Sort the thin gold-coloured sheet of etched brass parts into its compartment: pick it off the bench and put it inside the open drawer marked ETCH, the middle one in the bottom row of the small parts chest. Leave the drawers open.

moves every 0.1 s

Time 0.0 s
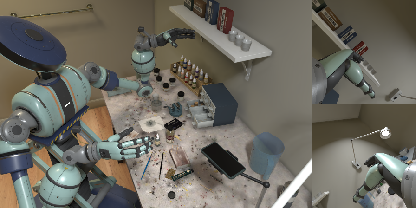C537 R483649407582497556552466422096t515488623i521606624m504606625r487607622e386724372 L529623534569494428430523432096t515512623i521394624m504394625r487393622e475712570

R499499501 L498500501
R499497501 L498497501
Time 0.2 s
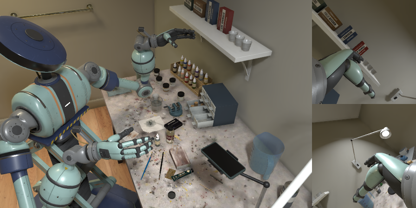C537 R483649407582497556552466422096t515488623i521606624m504606625r487607622e386724372 L528623534569494428430523432096t515512623i521394624m504394625r487393622e475712570

R498492501e501493501 L499492501e501495496
R498486500e500486501 L499485501e500489496
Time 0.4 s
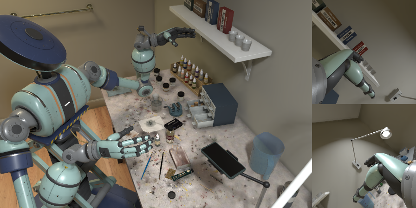C537 R483647407582497556552466422096t515488623i521606624m504606625r487607622e387723371 L529621534569494428430523432096t515512623i521394624m504394625r487393622e476711570

R498479500e501481501 L498479501e500483496
R499476501e504478500 L498475501e502479497
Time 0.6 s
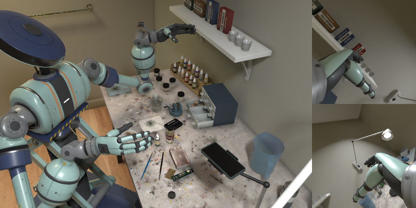C537 R482644407582497556552466422096t515488623i521606624m504606625r487607622e387719371 L529617534569494428430523432096t515512623i521394624m504394625r487393622e476706570

R499474501e505477500 L498474501e503477497
R499477501e503479500 L499478501e501481496
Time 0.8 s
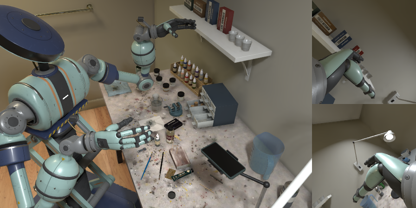C537 R483637407583497556552466422096t515488623i521606624m504606625r487607622e387713371 L528610534569494428430523432096t515512623i521394624m504394625r487393622e476700571

R499479501e501480501 L499480501e500484496
R498479501e501480501 L498479501e500482496
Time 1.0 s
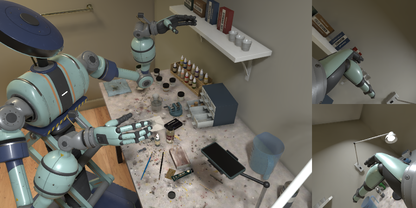C537 R483632407582497556552466422096t515488623i521606624m504606625r487607622e387709371 L529606534569494428430523432096t515512623i521394624m504394625r487393622e476696571

R498479501e501480501 L498478501e500482496
R499478501e502479501 L498478501e501482496
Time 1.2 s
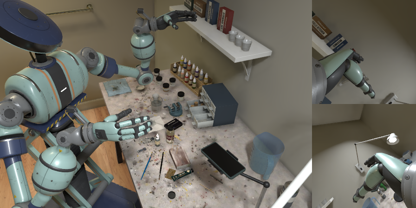C537 R482628407582497556552466422096t515488623i521606624m504606625r487607622e387704371 L529601534569494428430523432096t515512623i521394624m504394625r487393622e476691571

R499479501e501480501 L498480501e500483496
R499479500e501480501 L499479501e500483496
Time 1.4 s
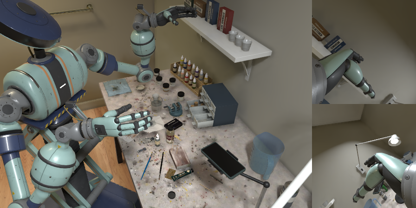C537 R483624407582497556552466422096t515488623i521606624m504606625r487607622e387699371 L528598534569494428430523432096t515512623i521394624m504394625r487393622e476686571

R498479501e501480501 L499479502e500483495
R498479501e501480501 L498480502e500483495
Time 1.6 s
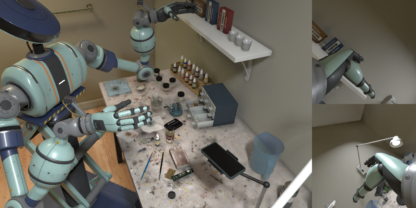C537 R483618407582497556552466422096t515488623i521606624m504606625r487607622e387695371 L529592534569494428430523432096t515512623i521394624m504394625r487393622e476682571

R498483501e499483502 L498483501e498487495
R499488501e497488503 L498488501e497492495
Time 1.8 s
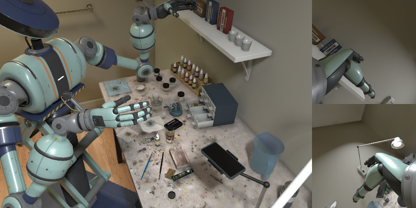C537 R482615407582497556552466422096t515488623i521606624m504606625r487607622e387691371 L529588534569494428430523432096t515512623i521394624m504394625r487393622e476678570

hold
hold
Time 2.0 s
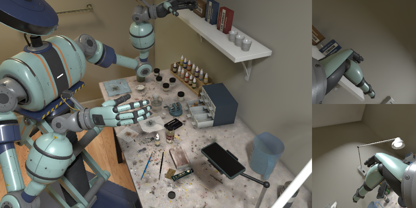C537 R483615407582497556552466422096t515488623i521606624m504606625r487607622e386689372 L528588534569494428430523432096t515512623i521394624m504394625r487393622e475677570

hold
hold
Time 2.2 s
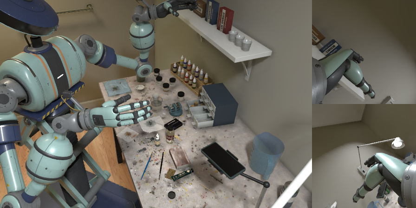C537 R483615407582497557552466422096t515488623i521606624m504606625r487607622e386690372 L529588534569494428430523432096t515512623i521394624m504394625r487393622e475677570

hold
hold
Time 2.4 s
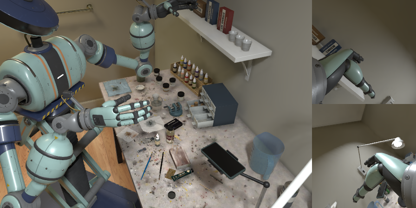C537 R483615407582497557552466422096t515488623i521606624m504606625r487607622e386690372 L529588534569494428430523432096t515512623i521394624m504394625r487393622e475677570

Li499500500m500508500r500503501
Li497500500m500530494r500525500
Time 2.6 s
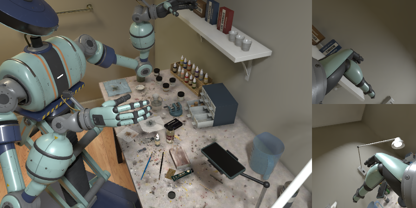C537 R483615407582497557552466422096t515488623i521606624m504606625r487607622e386690372 L528588534569494428430523432096t515512623i520394624m504400625r487396622e475677570

Li495500500m501553474r501555484
Li495500500m502550454r502558458
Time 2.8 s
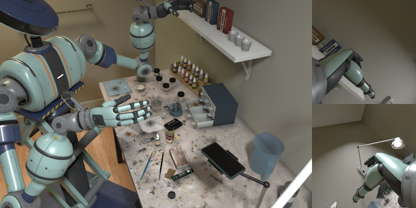C537 R483615407582497556552466422096t515488623i521606624m504606625r487607622e386690372 L529588534569494428430523432080t515512623i517395624m505440609r488438614e475677570

Lm502528458r502536447
Lr501510465
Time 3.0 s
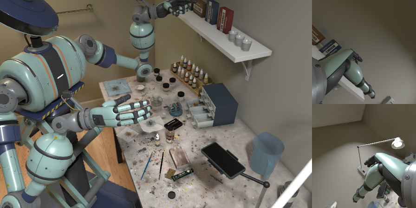C537 R483615407582497557552466422096t515488623i521606624m504606625r487607622e386690372 L528588534569494428430523432072t515512623i515395624m506456578r489460574e475677570

Lr501501485
Lr501500495
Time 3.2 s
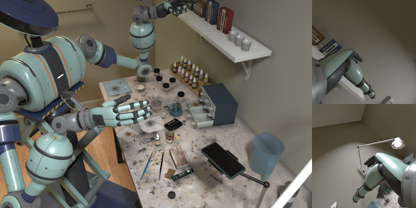C537 R483615407582497557552466422096t515488623i521606624m504606625r487607622e386690372 L528588534569494428430523432072t515512623i515395624m506456575r490459568e475677570

Lm500500499
Lr500500499
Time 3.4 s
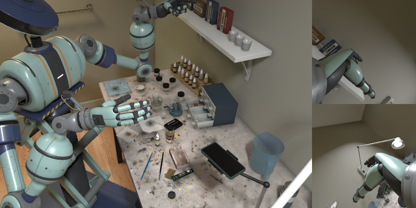C537 R483615407582497557552466422096t515488623i521606624m504606625r487607622e386690372 L528588534569494428430523432072t515512623i515395624m506456575r490459566e475677570

hold
Lt500499501i500506502
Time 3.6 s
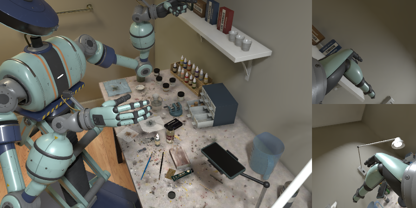C537 R483615407582497557552466422096t515488623i521606624m504606625r487607622e386690372 L528588534569494428430523432072t515512623i515395624m506456574r490460566e475677570

L498501496501500500500t500496501i500510502
L498505490503501500500t500493501
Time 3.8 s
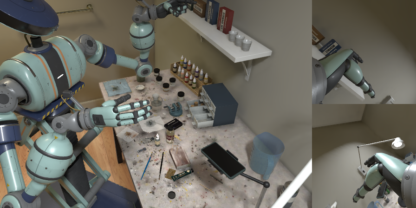C537 R483615407582497556552466422096t515488623i521606624m504606625r487607622e386690372 L528589532569495427430524432066t515510624i515403626m506456574r490460566e475677570

L498511479505502501500t500490501i500505500
L497517467508503501500t500489501i500503500
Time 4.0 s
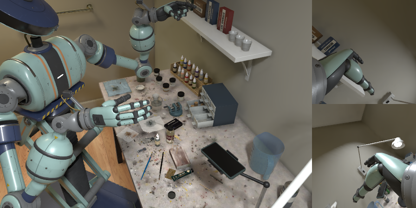C537 R483615407582497556552466422096t515488623i521606624m504606625r487607622e386690372 L528591529568498427429525434060t515505625i515405626m506456574r490460566e475678569

L496521459510504501500t500491500i500504500
R498499500 L496524455511504502500t500501499i500501500
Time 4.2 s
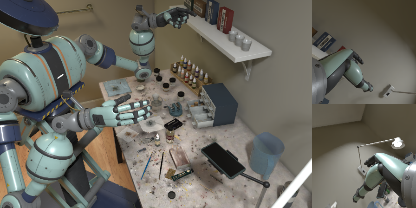C537 R483615407582497556552466422096t515488623i521606624m504606625r487607622e386690372 L528598517565506424427531439051t515498625i515408626m506456574r490460566e475680568

L496526454511504502500t500490501i501515500m500500498r500500499e502505489
L497526454512504502500t500501500i500501500m500501500r500501500
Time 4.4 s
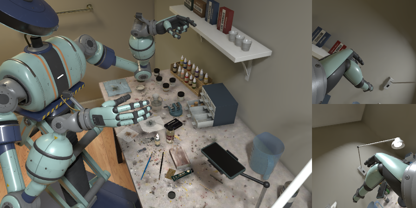C537 R483615407582497556552466422096t515488623i521606624m504606625r487607622e386690372 L527602509564511424425534443049t515497625i515411626m506456574r490460566e475680566

L497527455512505502500t500496500i500503500r500501500
L496528456512505502500t501482499i501516499m500500498r500500498
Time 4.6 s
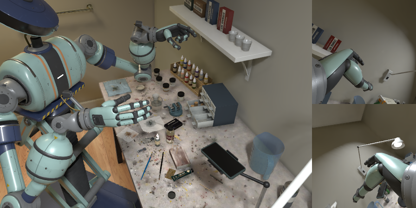C537 R482615407582497556552466422096t515488623i521606624m504606625r487607622e386690371 L527609498561520423423538449046t515496625i515413626m506457574r490460566e476681563

L496529457513505502500t500503499i500497499m500499500r500499500
L497530457513505502500t499506499m500500501e503503483
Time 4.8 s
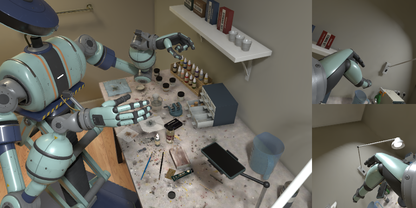C537 R483615407582497556552466422096t515488623i521606624m504606625r487607622e386690371 L526616489558528423421541455032t516486625i516422626m506456573r490460565e477682560

L497532458513505502500t499511499e503503483
L497533459514505502500r500500501e503504481
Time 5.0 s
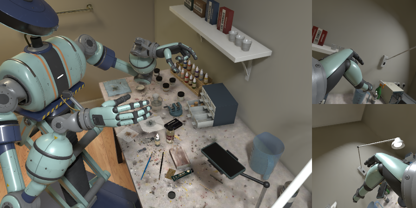C537 R482615407582497556552466422096t515488623i521606624m504606625r487607622e386689372 L526626477554539425418545464048t515496624i515410625m506457574r490459566e477683557

L497534460514505502500e502505480
L497535461514505502500e502504480
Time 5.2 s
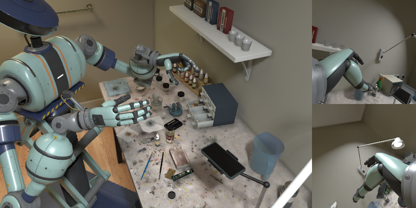C537 R483615407582497556552466422096t515488623i521606624m504606625r487607622e386689372 L525634468550548428416547472049t515497624i515410625m506457574r490459566e478684553

L497537462514505503500e502504481
L497538464515506503500
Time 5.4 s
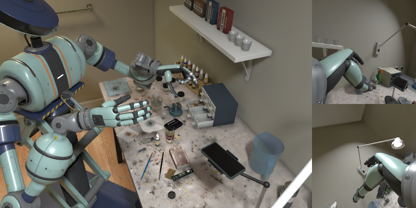C537 R483615407582497556552466422096t515488623i521606624m504606625r487607622e386690372 L525641461548554431415547479049t515497624i515410625m506457574r490459566e478685549

L498539466515506502500
L498542468515505502500
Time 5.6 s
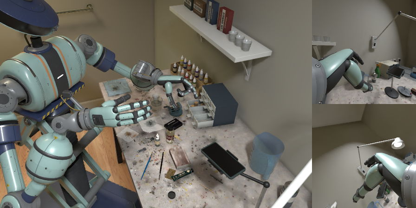C537 R483615407582497556552466422096t515488623i521606624m504606625r487607622e386689372 L525652452543565437413548490049t515497624i515410625m506457574r490459566e478685546

L497544469515505503500
L498544471516506503500e501501484
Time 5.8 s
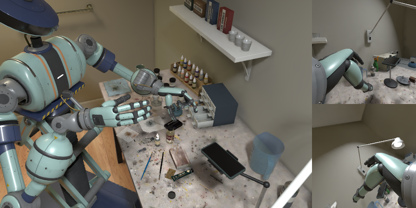C537 R482615407582497556552466422096t515488623i521606624m504606625r487607622e386690372 L524663445539573444412547499049t515497624i515410625m506457574r490459566e477687542

L498545474516506502500e502499486
L498547477516506502500e501500484
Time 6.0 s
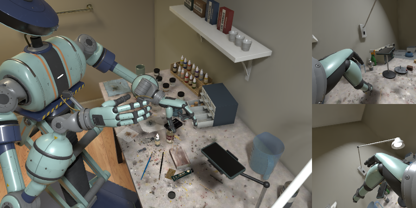C537 R483615407582497556552466422096t515488623i521606624m504606625r487607622e386689372 L524674440536580452411545509049t515497624i515410625m506457574r490459566e478687539

L498549480516506503500e500501484
L498549482516506503500e500501483
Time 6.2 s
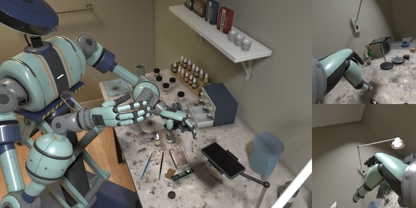C537 R483615407582497556552466422096t515488623i521606624m504606625r487607622e386690372 L524682437532585459411542516049t515497624i515410625m506457574r490459566e478687536

L499550484516506503500e499501483
L499551488517506502500e498501483
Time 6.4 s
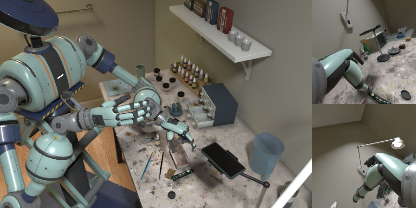C537 R483615407582497556552466422096t515488623i521606624m504606625r487607622e386690371 L524697432528592471411536528049t515497624i515410625m506457574r490459566e477688533

L499549491516505502500e498501483
L499545494514505502500e499501484
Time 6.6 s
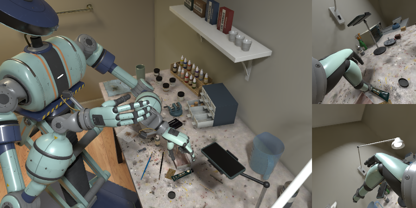C537 R483615407582497556552466422096t515488623i521606624m504606625r487607622e386689372 L524708431526595482412531535049t515497624i515410625m506457574r490459566e476688531

L498534496510504502500e499500486
L499521498506502501500
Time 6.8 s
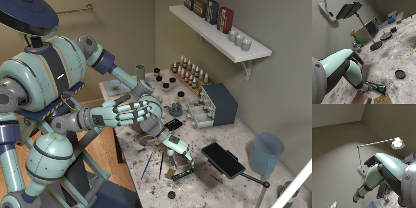C537 R483615407582497556552466422096t515488623i521606624m504606625r487607622e386690371 L524715430524596487412527539049t515497624i515410625m506457574r490459566e476689529

L499509499503501500500
L498502500
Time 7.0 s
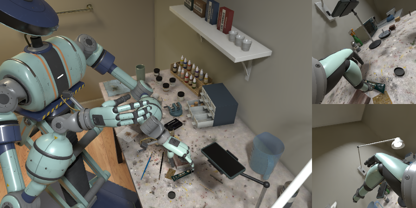C537 R483615407582497556552466422096t515488623i521606624m504606625r487607622e386689372 L524717430524596489412526540049t515497624i515410625m506457574r490459566e476689528

hold
hold
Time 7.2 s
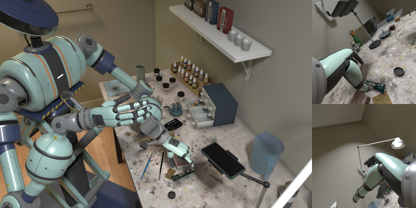C537 R482615407582497556552466422096t515488623i521606624m504606625r487607622e386689372 L524717430524596489412527540049t515497624i515410625m506457574r490459566e476689528

R499499501
hold
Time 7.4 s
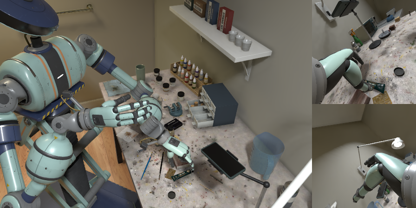C537 R483615407582497556552466422096t515488623i521606624m504606625r487607622e386689372 L524717430524596489412527540049t515497624i515410625m506457574r490459566e476689528

hold
L498498502
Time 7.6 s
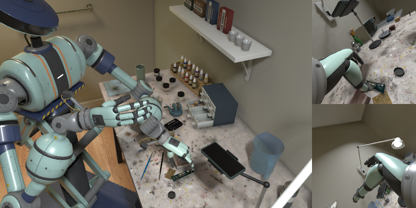C537 R483615407582497556552466422096t515488623i521606624m504606625r487607622e386689372 L524717430524596489412527540049t515497624i515410625m506457574r490459566e476689528

hold
hold
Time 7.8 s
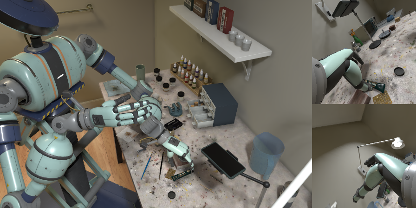C537 R483615407582497556552466422096t515488623i521606624m504606625r487607622e386689372 L524716430524596489412527540049t515497624i515410625m506457574r490459566e476689528

hold
L498503502
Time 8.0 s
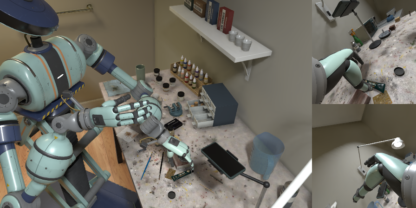C537 R483615407582497556552466422096t515488623i521606624m504606625r487607622e386689372 L524717430524596489412527540049t515497624i515410625m506457574r490459566e476689528

L498510504
L499520508
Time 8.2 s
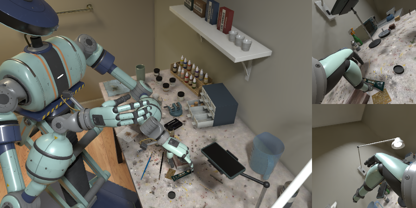C537 R483615407582497556552466422096t515488623i521606624m504606625r487607622e386689372 L523720431524596489412527540049t515497624i515410625m506457574r490459566e475690529

L499527510500499500500
L499526509
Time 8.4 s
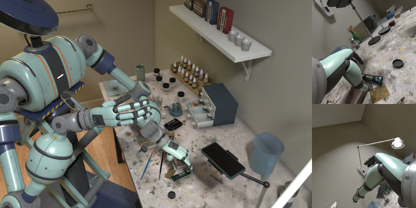C537 R483615407582497556552466422096t515488623i521606624m504606625r487607622e386689372 L524725433524596489412526540049t515497624i515410625m506457574r490459566e473692531

L498522506
L499516503
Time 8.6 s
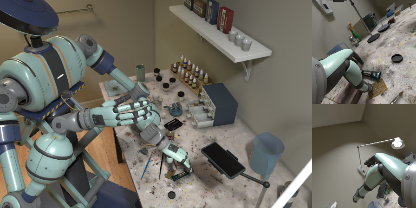C537 R483615407582497556552466422096t515488623i521606624m504606625r487607622e386689372 L524730434524596489412526539049t515497624i515410625m506457574r490459566e471694532

L498511501
L498510501
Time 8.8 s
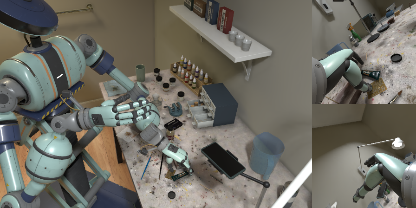C537 R482614407582497556552466422096t515488623i521606624m504606625r487607622e386689372 L523730434524596489412527539048t514497624i515410625m506457574r490459566e471694532

Le502499494
Lt502501500
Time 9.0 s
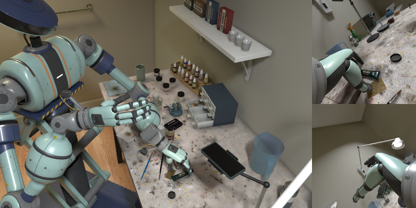C537 R482615407582497556552466422096t515488623i521606624m504606625r487607622e386690372 L523731434523597489412526540048t513496624i515410625m506457574r490459566e472694532

Lt503501501
hold
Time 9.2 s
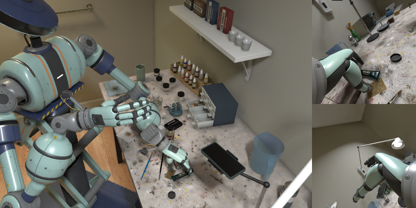C537 R482615407582497556552466422096t515488623i521606624m504606625r487607622e386690372 L523731434523597489412525540048t513496624i515410625m506457574r490459566e472693532

L497508499
L493507494t504501500
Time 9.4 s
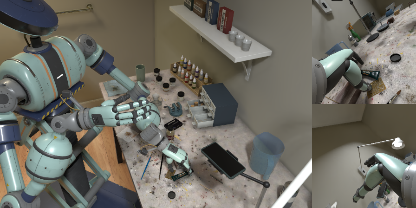C537 R482614407582497556552466422096t515488623i521606624m504606625r487607622e386690372 L523731434523597489412525540047t512495624i515410625m506457574r490459566e472693532

L490507488t505502500
L489506484t505503500
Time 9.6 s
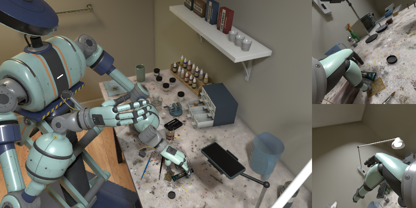C537 R482615407582497556552466422096t515488623i521606624m504606625r487607622e386690372 L521731431523597489412525540046t514494624i515410625m506457574r490459566e471694529

L489506482t505504500
L490506482t505505500
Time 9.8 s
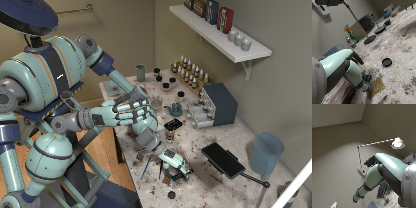C537 R482615407582497556552466422096t515488623i521606624m504606625r487607622e386690372 L519731427523597489412525540046t515495624i515410625m506457574r490459566e470694526

L490506482
L490506481t504505500
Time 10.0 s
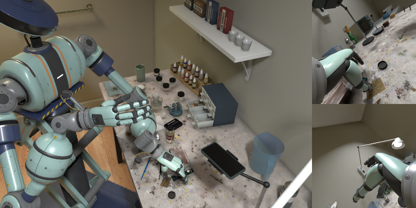C537 R482615407582497556552466422096t515488623i521606624m504606625r487607622e386690372 L517731423523597489412525540048t515496624i515410625m506457574r490459566e469695522

L491506481
L491506481e496496476
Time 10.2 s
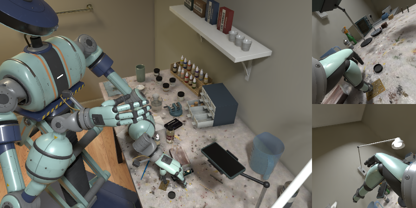C537 R482615407582497556552466422096t515488623i521606624m504606625r487607622e386690372 L516731419523597489412525540049t516497624i515410625m506457574r490459566e468695518

L492506485
L494506489
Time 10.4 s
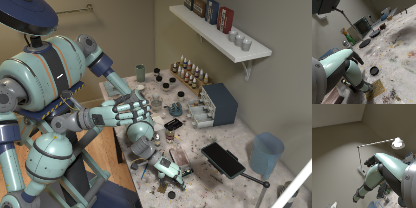C537 R482615407582497556552466422096t515488623i521606624m504606625r487607622e386689372 L514730415523597489412525540050t516498624i515410625m506457574r490459566e468694514

L496506494
Lt502502501
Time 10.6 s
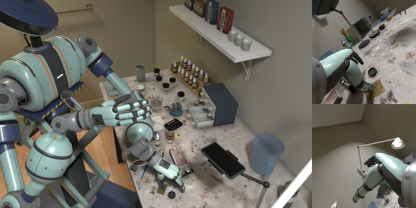C537 R482615407582497556552466422096t515488623i521606624m504606625r487607622e386690372 L514731414523597489412525540050t517498624i515410625m506457574r490459566e468694513

Lt501501501
hold
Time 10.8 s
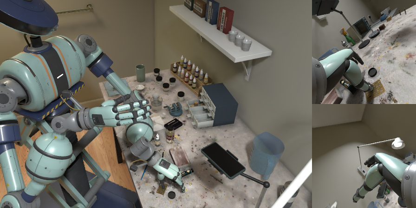C537 R482615407582497556552466422096t515488623i521606624m504606625r487607622e386690372 L514730414523597489412525540049t516498625i515410625m506457574r490459566e468694513

L499505501t500501500i500502497
L499501502500499500500t499498498i499506492
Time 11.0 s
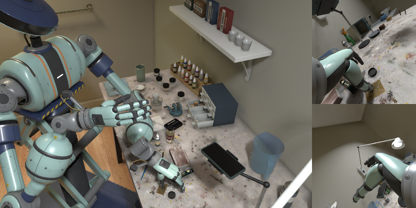C537 R482615407582497556552466422096t515488623i521606624m504606625r487607622e386689372 L514730414522597489412525540048t516497625i515412623m506457574r490459566e468694513

L498495502500499501500t499494492i500508487
L495489505499499506500t499490485i501509486
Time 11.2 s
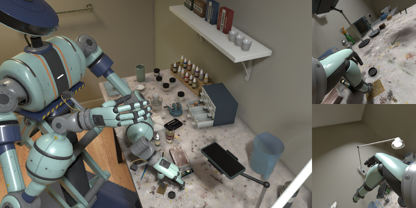C537 R483615407582497556552466422096t515488623i521606624m504606625r487607622e386690372 L513730414520597489411523539040t516492620i515419614m506457574r490459566e468694513

L491487509498498511500t500489484i500504492
L485494514498497514500t500493490i500504496
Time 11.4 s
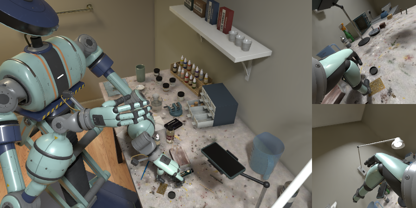C537 R483615407582497556552466422096t515488623i521606624m504606625r487607622e386689372 L511727417511599488408514537031t516485609i516422609m506457574r490459566e468693514

L481502516498498515500t500496495i500503499
L485505513499498512500t499500500i500500499
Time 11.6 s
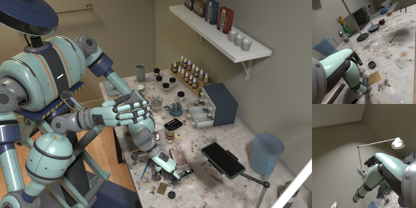C537 R482615407582497556552466422096t515488623i521606624m504606625r487607622e386689372 L506728420500599487407505535028t516483607i516424608m506457574r490459566e468695517

L491503509500499507500t501494498i501506498m500500499r500500499
L494502504500500503500t500499500i500501500m500499500r500501500
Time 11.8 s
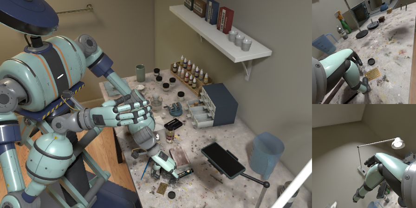C537 R483615407582497556552466422096t515488623i521606624m504606625r487607622e386689372 L505729422496599487406501535024t516481607i517426607m506457574r490459566e467696518

Lt501496499i501504500m500500499r500500499
Lt500501500i500498501m500500501r500500501
hold
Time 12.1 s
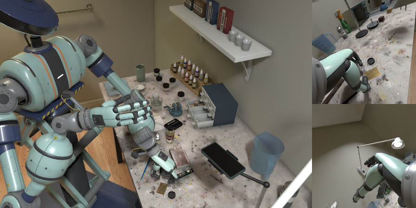C537 R483615407582497556552466422096t515488623i521606624m504606625r487607622e386689372 L505729421496599487406501535024t516480606i517426607m506457574r490460566e467696518

L499499501500500500500
L499501500499500501500
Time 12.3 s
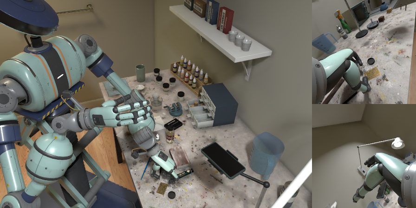C537 R483615407582497556552466422096t515488623i521606624m504606625r487607622e386689372 L505729421495599486406500535025t516481606i517425608m506457575r490460567e467696518

L499504500498501502500r500500499
L498509499495502503500
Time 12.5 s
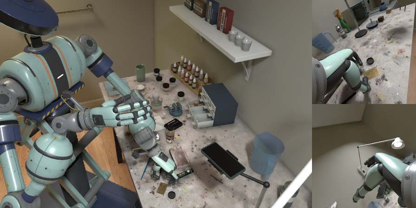C537 R483615407582497556552466422096t515488623i521606624m504606625r487607622e386689372 L505730421494599485406500535025t516481606i517425608m506457575r490460567e467696519

L497514499494502504500e499502503
L497516500495501503500
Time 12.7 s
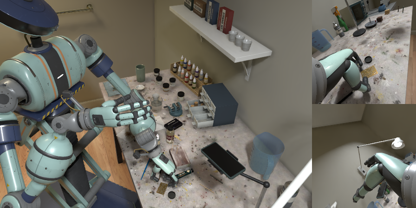C537 R483615407582497556552466422096t515488623i521606624m504606625r487607622e386690372 L504734420490597480407498537025t516481606i517425608m506457575r490460566e466698521

L499514500497501502500
L499510500
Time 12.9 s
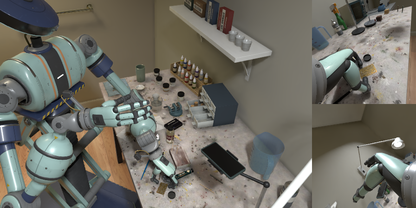C537 R483615407582497556552466422096t515488623i521606624m504606625r487607622e386690372 L504737420489597478407498538025t516481606i517425608m506457575r490460566e465698522

L498508501
L498505501
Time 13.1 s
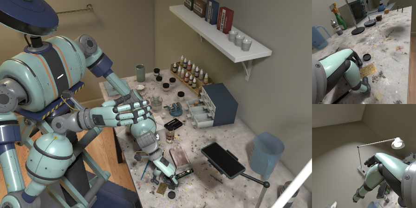C537 R483615407582497556552466422096t515488623i521606624m504606625r487607622e386689372 L504738420489597478407498538025t516481606i517425607m506457575r490460566e465699522

hold
Li499500501
hold
Lt500499500i499501501
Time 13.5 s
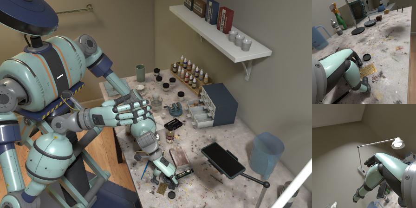C537 R482615407582497556552466422096t515488623i521606624m504606625r487607622e386690372 L504738420489597478407498538025t516481606i516425607m506457575r490460566e465699522

Lt501496500i501504501
hold
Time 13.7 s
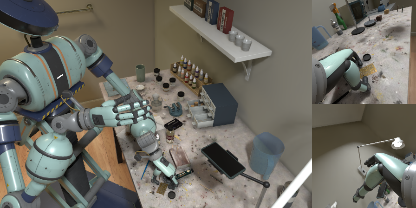C537 R482615407582497556552466422096t515488623i521606624m504606625r487607622e386690372 L504738420489597478407498538024t516480606i517426607m506457575r490460566e465699522

Li500504501
Li500504501
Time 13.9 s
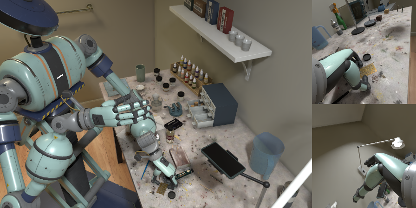C537 R482615407582497556552466422096t515488623i521606624m504606625r487607622e386690372 L504738420489597478407498538020t517478606i517430607m506457575r490460566e465699522

Li500504501
Lt500497500i500504501
Lt500496500i500504501
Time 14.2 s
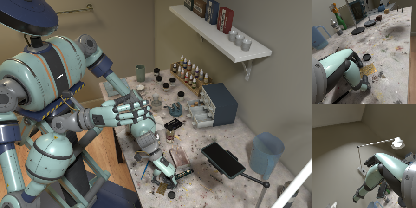C537 R482615407582497556552466422096t515488623i521606624m504606625r487607622e386690372 L504738420489597478407498538017t517477606i517432607m506457575r490460566e465699522

Lt500496500i500504501
Lt500499500i500501500m500500499
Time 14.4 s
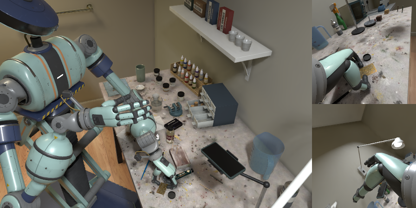C537 R482615407582497556552466422096t515488623i521606624m504606625r487607622e386690372 L504738420489597478407498538016t517476606i517433607m506457574r490460566e465699522

Lm500500497r500500498
Lr500500497
Li500502500m500500497r500500497
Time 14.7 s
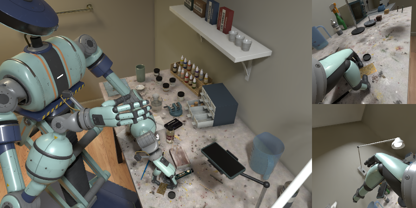C537 R482615407582497556552466422096t515488623i521606624m504606625r487607622e386690372 L504738420489597478407498538016t517476606i517432607m506457572r490460563e465699522

Lm500500497r500500497
hold
L498503501
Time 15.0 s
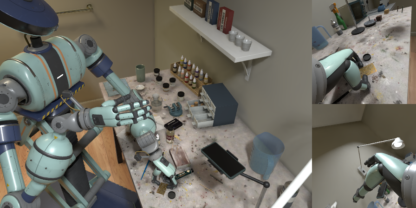C537 R482615407582497556552466422096t515488623i521606624m504606625r487607622e386690372 L504738420489597478407498538016t517476606i517432607m506456570r490460562e465699522

L498500501
L498497501
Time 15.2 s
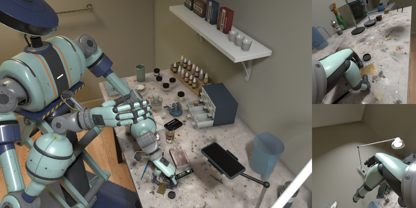C537 R483615407582497556552466422096t515488623i521606624m504606625r487607622e386690372 L504738420489597478407498538016t517476606i517432607m506457569r490460561e465699522

L498493501t499498499m500500499r500499499
L498490501t500498499i501503499
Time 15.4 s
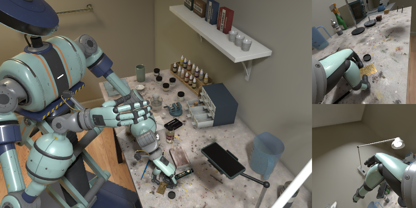C537 R483615407582497556552466422096t515488623i521606624m504606625r487607622e386690372 L504737420489597478407498538016t517476606i517432608m506457569r490459561e465699522

L498487501
L499485501
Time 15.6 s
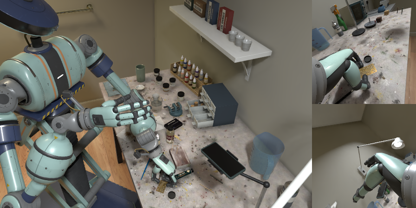C537 R483615407582497556552466422096t515488623i521606624m504606625r487607622e386690372 L504734420489597478407498538016t517475606i518432608m506457569r490459560e465698522

L500478503503502498500
L501470505506503496500
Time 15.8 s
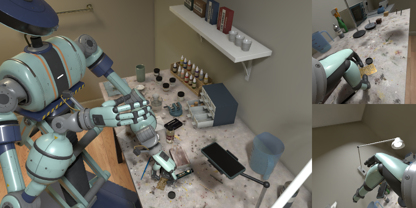C537 R483615407582497556552466422096t515488623i521606624m504606625r487607622e386690372 L504728421490598481408498539016t518475606i518432608m506457569r490459560e467697522

L502460507508505494500e520479492
L503453510510507493500
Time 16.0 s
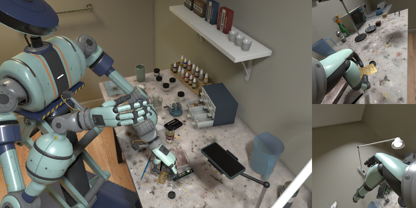C537 R483615407582497556552466422096t515488623i521606624m504606625r487607622e386690372 L505719423495599488410500543016t518475606i518432608m506457569r490459560e471693521

L505450516512507492500
L507453522513508491500
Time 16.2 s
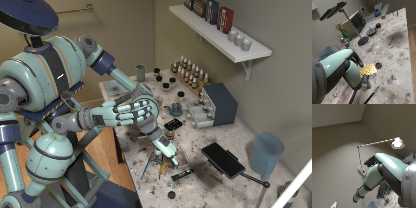C537 R483615407582497556552466422096t515488623i521606624m504606625r487607622e386690372 L507709427501600497412502548016t518475606i518432608m506457569r490459560e476688520

L510460529513508491500
L512469536513508491500
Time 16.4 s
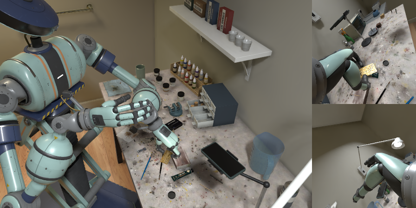C537 R483615407582497556552466422096t515488623i521606624m504606625r487607622e386690372 L510701435508599507416503554016t518475606i518432608m506457569r490459560e480683522

L514479542513508491500
L516488546513508492500e513483532
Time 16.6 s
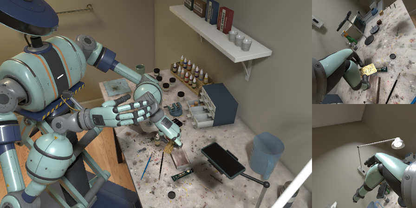C537 R483615407582497557552466422096t515488623i521606624m504606625r487607622e386690372 L512697442514598514419503558016t518475606i518432608m506457569r490459560e483679528

L517495548512508492500e510485538
L517499549511508492500
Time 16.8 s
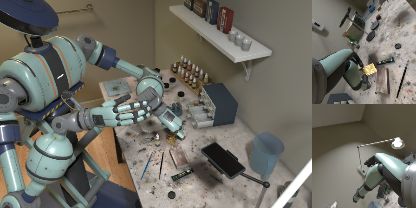C537 R483615407582497557552466422096t515488623i521606624m504606625r487607622e386689372 L517696453521595522423503563016t518475606i518432608m506457569r490459560e485676537

L517500550509509493500
L517500550508511493500
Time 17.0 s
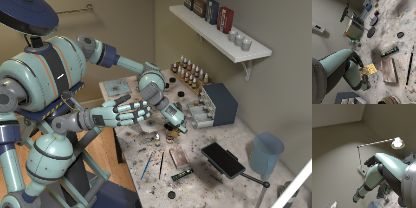C537 R483615407582497557552466422096t515488623i521606624m504606625r487607622e386690372 L522696467530591527429502570016t518475606i518432608m506457569r490459560e485673548

L517500551507513493500
L517500551506514494500
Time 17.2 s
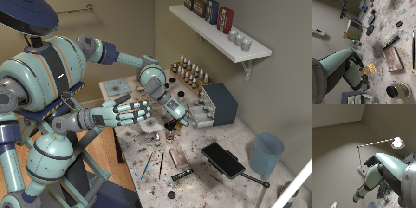C537 R483615407582497557552466422096t515488623i521606624m504606625r487607622e386690372 L527696478538588529437502577016t518475606i518432608m506457569r490459560e483670561

L517500550505515495500
L516501550504516495500e482475552
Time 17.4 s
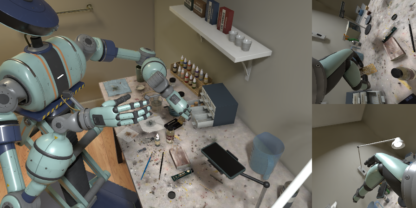C537 R483615407582497557552466422096t515488623i521606624m504606625r487607622e386690372 L531696489545585527447501585016t518475606i518432608m506457569r490459560e480666574

L516501550503517495500e479471549
L517502550502517495500e477471542
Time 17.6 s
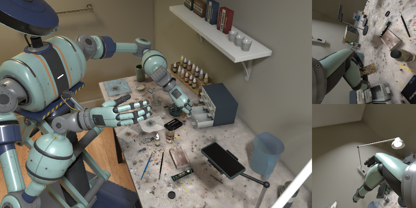C537 R483615407582497557552466422096t515488623i521606624m504606625r487607622e386690371 L535697499551583523458501591016t518475606i518432608m506457569r490459560e474658587

L520505549502515495500
L521509549501513496500
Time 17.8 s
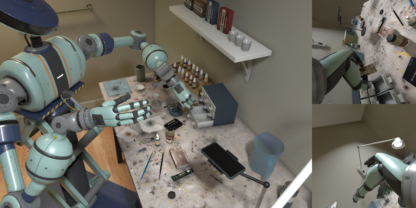C537 R482615407582497557552466422096t515488623i521606624m504606625r487607622e386689372 L538698507556581519466501594016t518475606i518432608m506457569r490459560e468651596

L522513548501511497500
L523516545501508498500
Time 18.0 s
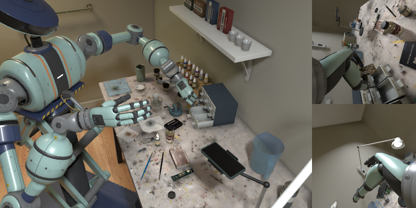C537 R483615407582497557552466422096t515488623i521606624m504606625r487607622e386690372 L545701520559579514476500597016t518475606i518432608m506457569r490459560e463645602

L521517538500505499500
L518516530
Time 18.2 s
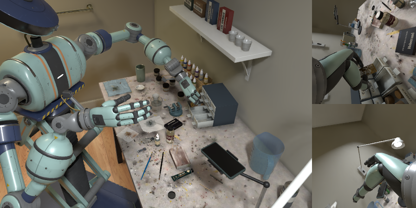C537 R483615407582497556552466422096t515488623i521606624m504606625r487607622e386690372 L550705528560579513479500598016t518475606i518432608m506457569r490459560e461643604

L512512521
L506507512500500499500
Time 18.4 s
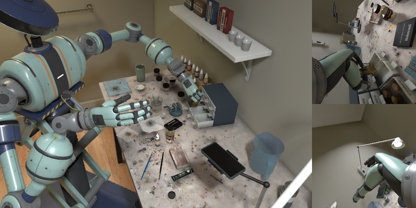C537 R483615407582497556552466422096t515488623i521606624m504606625r487607622e386690372 L552707531560579512479501598016t518475606i518432608m506457569r490459560e461643604

L501503505
hold
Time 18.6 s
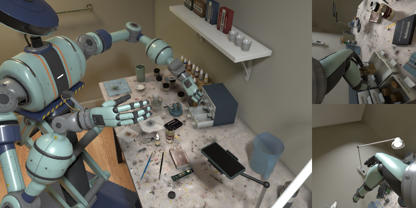C537 R483615407582497556552466422096t515488623i521606624m504606625r487607622e386690372 L553708533561579512479501598016t518475606i518432608m506457569r490459560e461643604

hold
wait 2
L498500499
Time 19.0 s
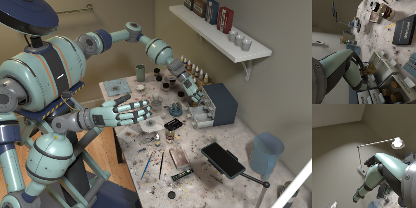C537 R483615407582497556552466422096t515488623i521606624m504606625r487607622e386690372 L553708533561579512479501598016t518475606i518432608m506457569r490459560e461643604

hold
hold
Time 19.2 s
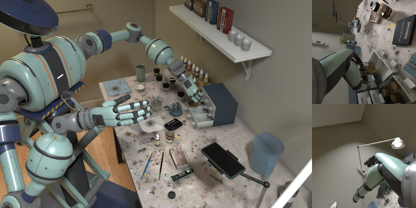C537 R483615407582497556552466422096t515488623i521606624m504606625r487607622e386690372 L553708532561579512479501598016t518475606i518432608m506457569r490459560e461644604

hold
L499503500
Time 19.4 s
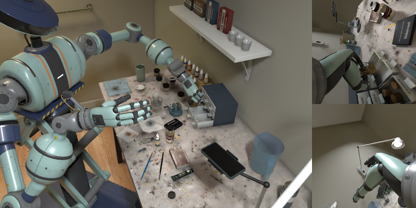C537 R483615407582497556552466422096t515488623i521606624m504606625r487607622e386690372 L553709532561579512479501598016t518475606i518432608m506457569r490459560e461644604

L500508500
L501516500
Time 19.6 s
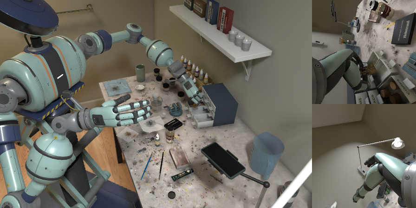C537 R483615407582497556552466422096t515488623i521606624m504606625r487607622e386690372 L554711532561579512479501598016t518475606i518432608m506457569r490459560e461645603

L503522499500499500500
L503525499
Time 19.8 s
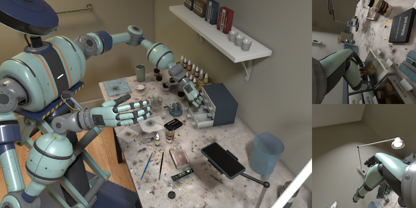C537 R483615407582497556552466422096t515488623i521606624m504606625r487607622e386690372 L554715532560579512479501598016t518475606i518432608m506457569r490459560e462647602

L501525500
L499519500
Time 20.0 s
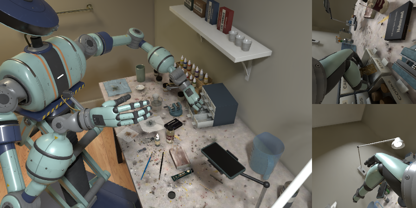C537 R483615407582497556552466422096t515488623i521606624m504606625r487607622e386690372 L555722532560579513479501598016t518475606i518432608m506457569r490459560e463650600

L497513500
L498508500
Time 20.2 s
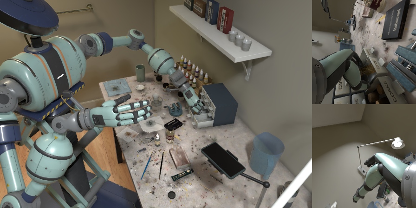C537 R483615407582497556552466422096t515488623i521606624m504606625r487607622e386690372 L555725532560579513479501598016t518475606i518432608m506457569r490459560e464652600

L498506500
L497504500
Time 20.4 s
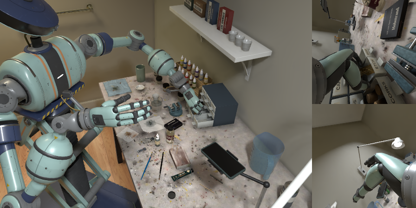C537 R483615407582497556552466422096t515488623i521606624m504606625r487607622e386689372 L555726532560579513479501598016t518475606i518432608m506457569r490459560e464653599

hold
hold
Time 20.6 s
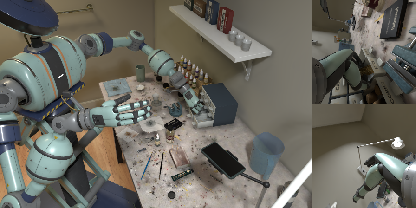C537 R483615407582497556552466422096t515488623i521606624m504606625r487607622e386689372 L555726532560579513479501598016t518475607i518432608m506457569r490459560e464653599

Lt500499500i500502499
Lt499500500i500501500
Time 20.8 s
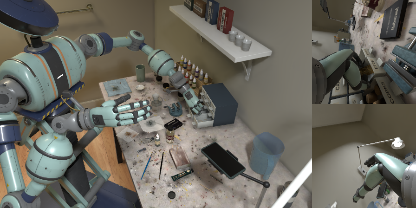C537 R483615407582497556552466422096t515488623i521606624m504606625r487607622e386690372 L555726532560579513479501598016t518475607i517432608m506457569r490459560e464653599

Lt500501500i500499500
hold
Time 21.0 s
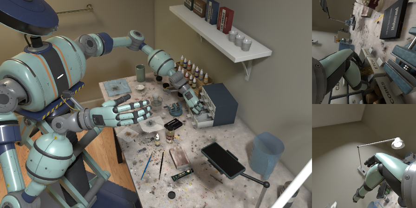C537 R483615407582497556552466422096t515488623i521606624m504606625r487607622e386690372 L555726532560579513479501598017t517476607i518432608m506457569r490459560e464653599

Lt500502500i500498500
Lt500502500i500497500
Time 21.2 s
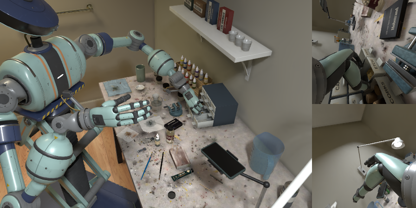C537 R483615407582497556552466422096t515488623i521606624m504606625r487607622e386690372 L555726532560579513479501598018t517477607i518431607m506457569r490459560e464653599

Lt499505500i499493500
Lt499505500i499491500m500500503r500501503
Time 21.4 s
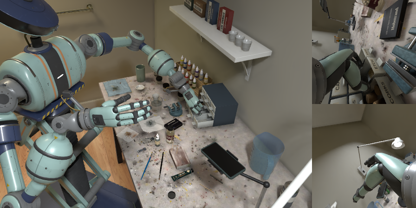C537 R483615407582497556552466422096t515488623i521606624m504606625r487607622e386690372 L555726532560579513479501598021t517479607i517429607m506457569r490459560e464653599

Li499492500m500500504r500501504
Li499494500m500500504r500501504
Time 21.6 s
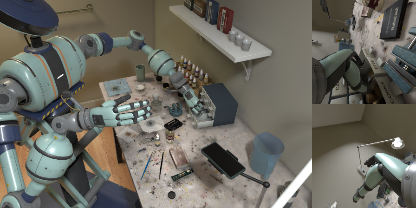C537 R483615407582497556552466422096t515488623i521606624m504606625r487607622e386690372 L555726532560579513479501598028t517482607i516422607m506457572r490460563e464653599

L498498500i500499500m500500503r500500503
L498494500i500502500
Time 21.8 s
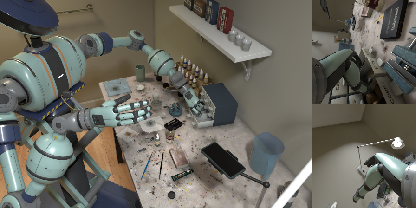C537 R483615407582497556552466422096t515488623i521606624m504606625r487607622e386690372 L555726532560579513479501598028t516482607i516421607m506457574r490460565e464653599

L497488500t500497500i500503500
L496480500t500494499i500506499m500500498r500500498
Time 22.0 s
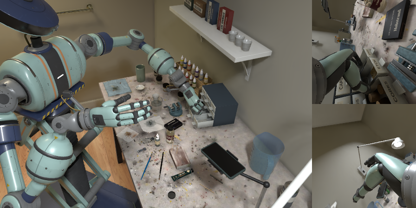C537 R483615407582497556552466422096t515488623i521606624m504606625r487607622e386690372 L555723532560579513479500598026t516481607i516423607m506457574r490460566e464652600

L494473499t499500500i499500500m500500501r500500501
L491468499t500503500i500500501m500500501r500500501
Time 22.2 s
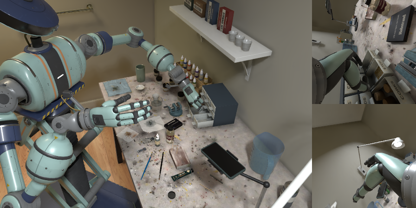C537 R483615407582497556552466422096t515488623i521606624m504606625r487607622e386690372 L554716531560579513479501598024t516480606i516425607m506457574r490460565e463649601

L488468498
L487473498
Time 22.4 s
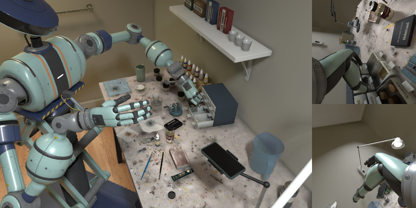C537 R483615407582497556552466422096t515488623i521606624m504606625r487607622e386690372 L552710531560579513479500598027t516482607i516424608m506457574r490460566e461645603

L489480499
L492487499
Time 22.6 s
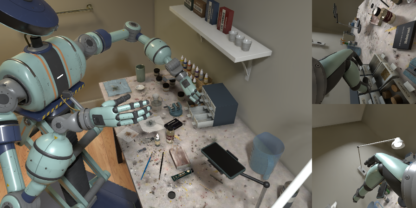C537 R482615407582497556552466422096t515488623i521606624m504606625r487607622e386690372 L550706531560579513479501598027t517482606i516424608m506457574r490460566e460643605

L495494499
hold
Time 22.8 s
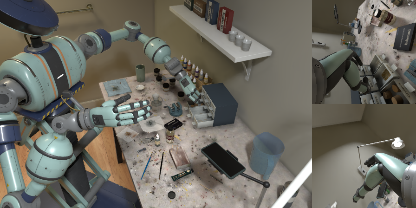C537 R483615407582497556552466422096t515488623i521606624m504606625r487607622e386690372 L549705530560579513479501598027t517482607i516424608m506457574r490460566e459642605

L498499501
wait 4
L499500501
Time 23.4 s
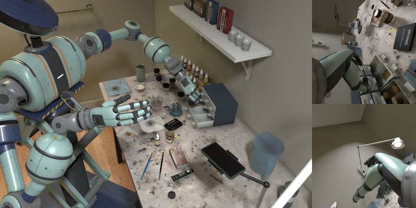C537 R483615407582497556552466422096t515488623i521606624m504606625r487607622e386690372 L549705530560579513479501598027t517482606i516424608m506457574r490460566e459642605

hold
L498500501
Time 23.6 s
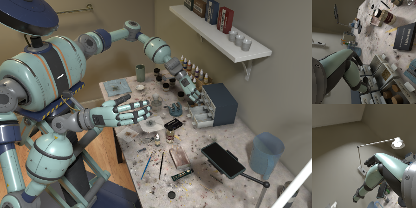C537 R483615407582497556552466422096t515488623i521606624m504606625r487607622e386690372 L549705530560579513479501598027t517482607i516424608m506457574r490460566e459642605

hold
hold
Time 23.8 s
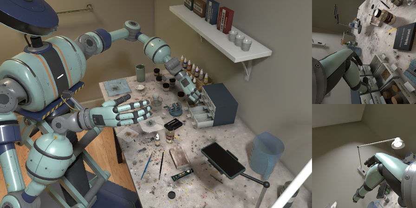C537 R483615407582497556552466422096t515488623i521606624m504606625r487607622e386690372 L549705530560579513479501598027t517482607i516424608m506457574r490460566e459642605

hold
hold
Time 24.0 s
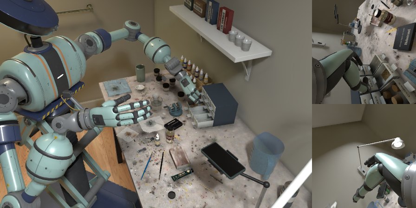C537 R483615407582497556552466422096t515488623i521606624m504606625r487607622e386690372 L549705530560579513479501598027t517482607i516424608m506457574r490460566e459642605

hold
hold
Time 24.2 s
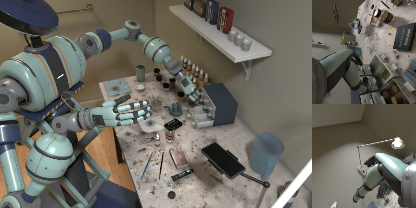C537 R483615407582497556552466422096t515488623i521606624m504606625r487607622e386690372 L549705530560579513479501598027t517482607i516424608m506457574r490460566e459642605

done
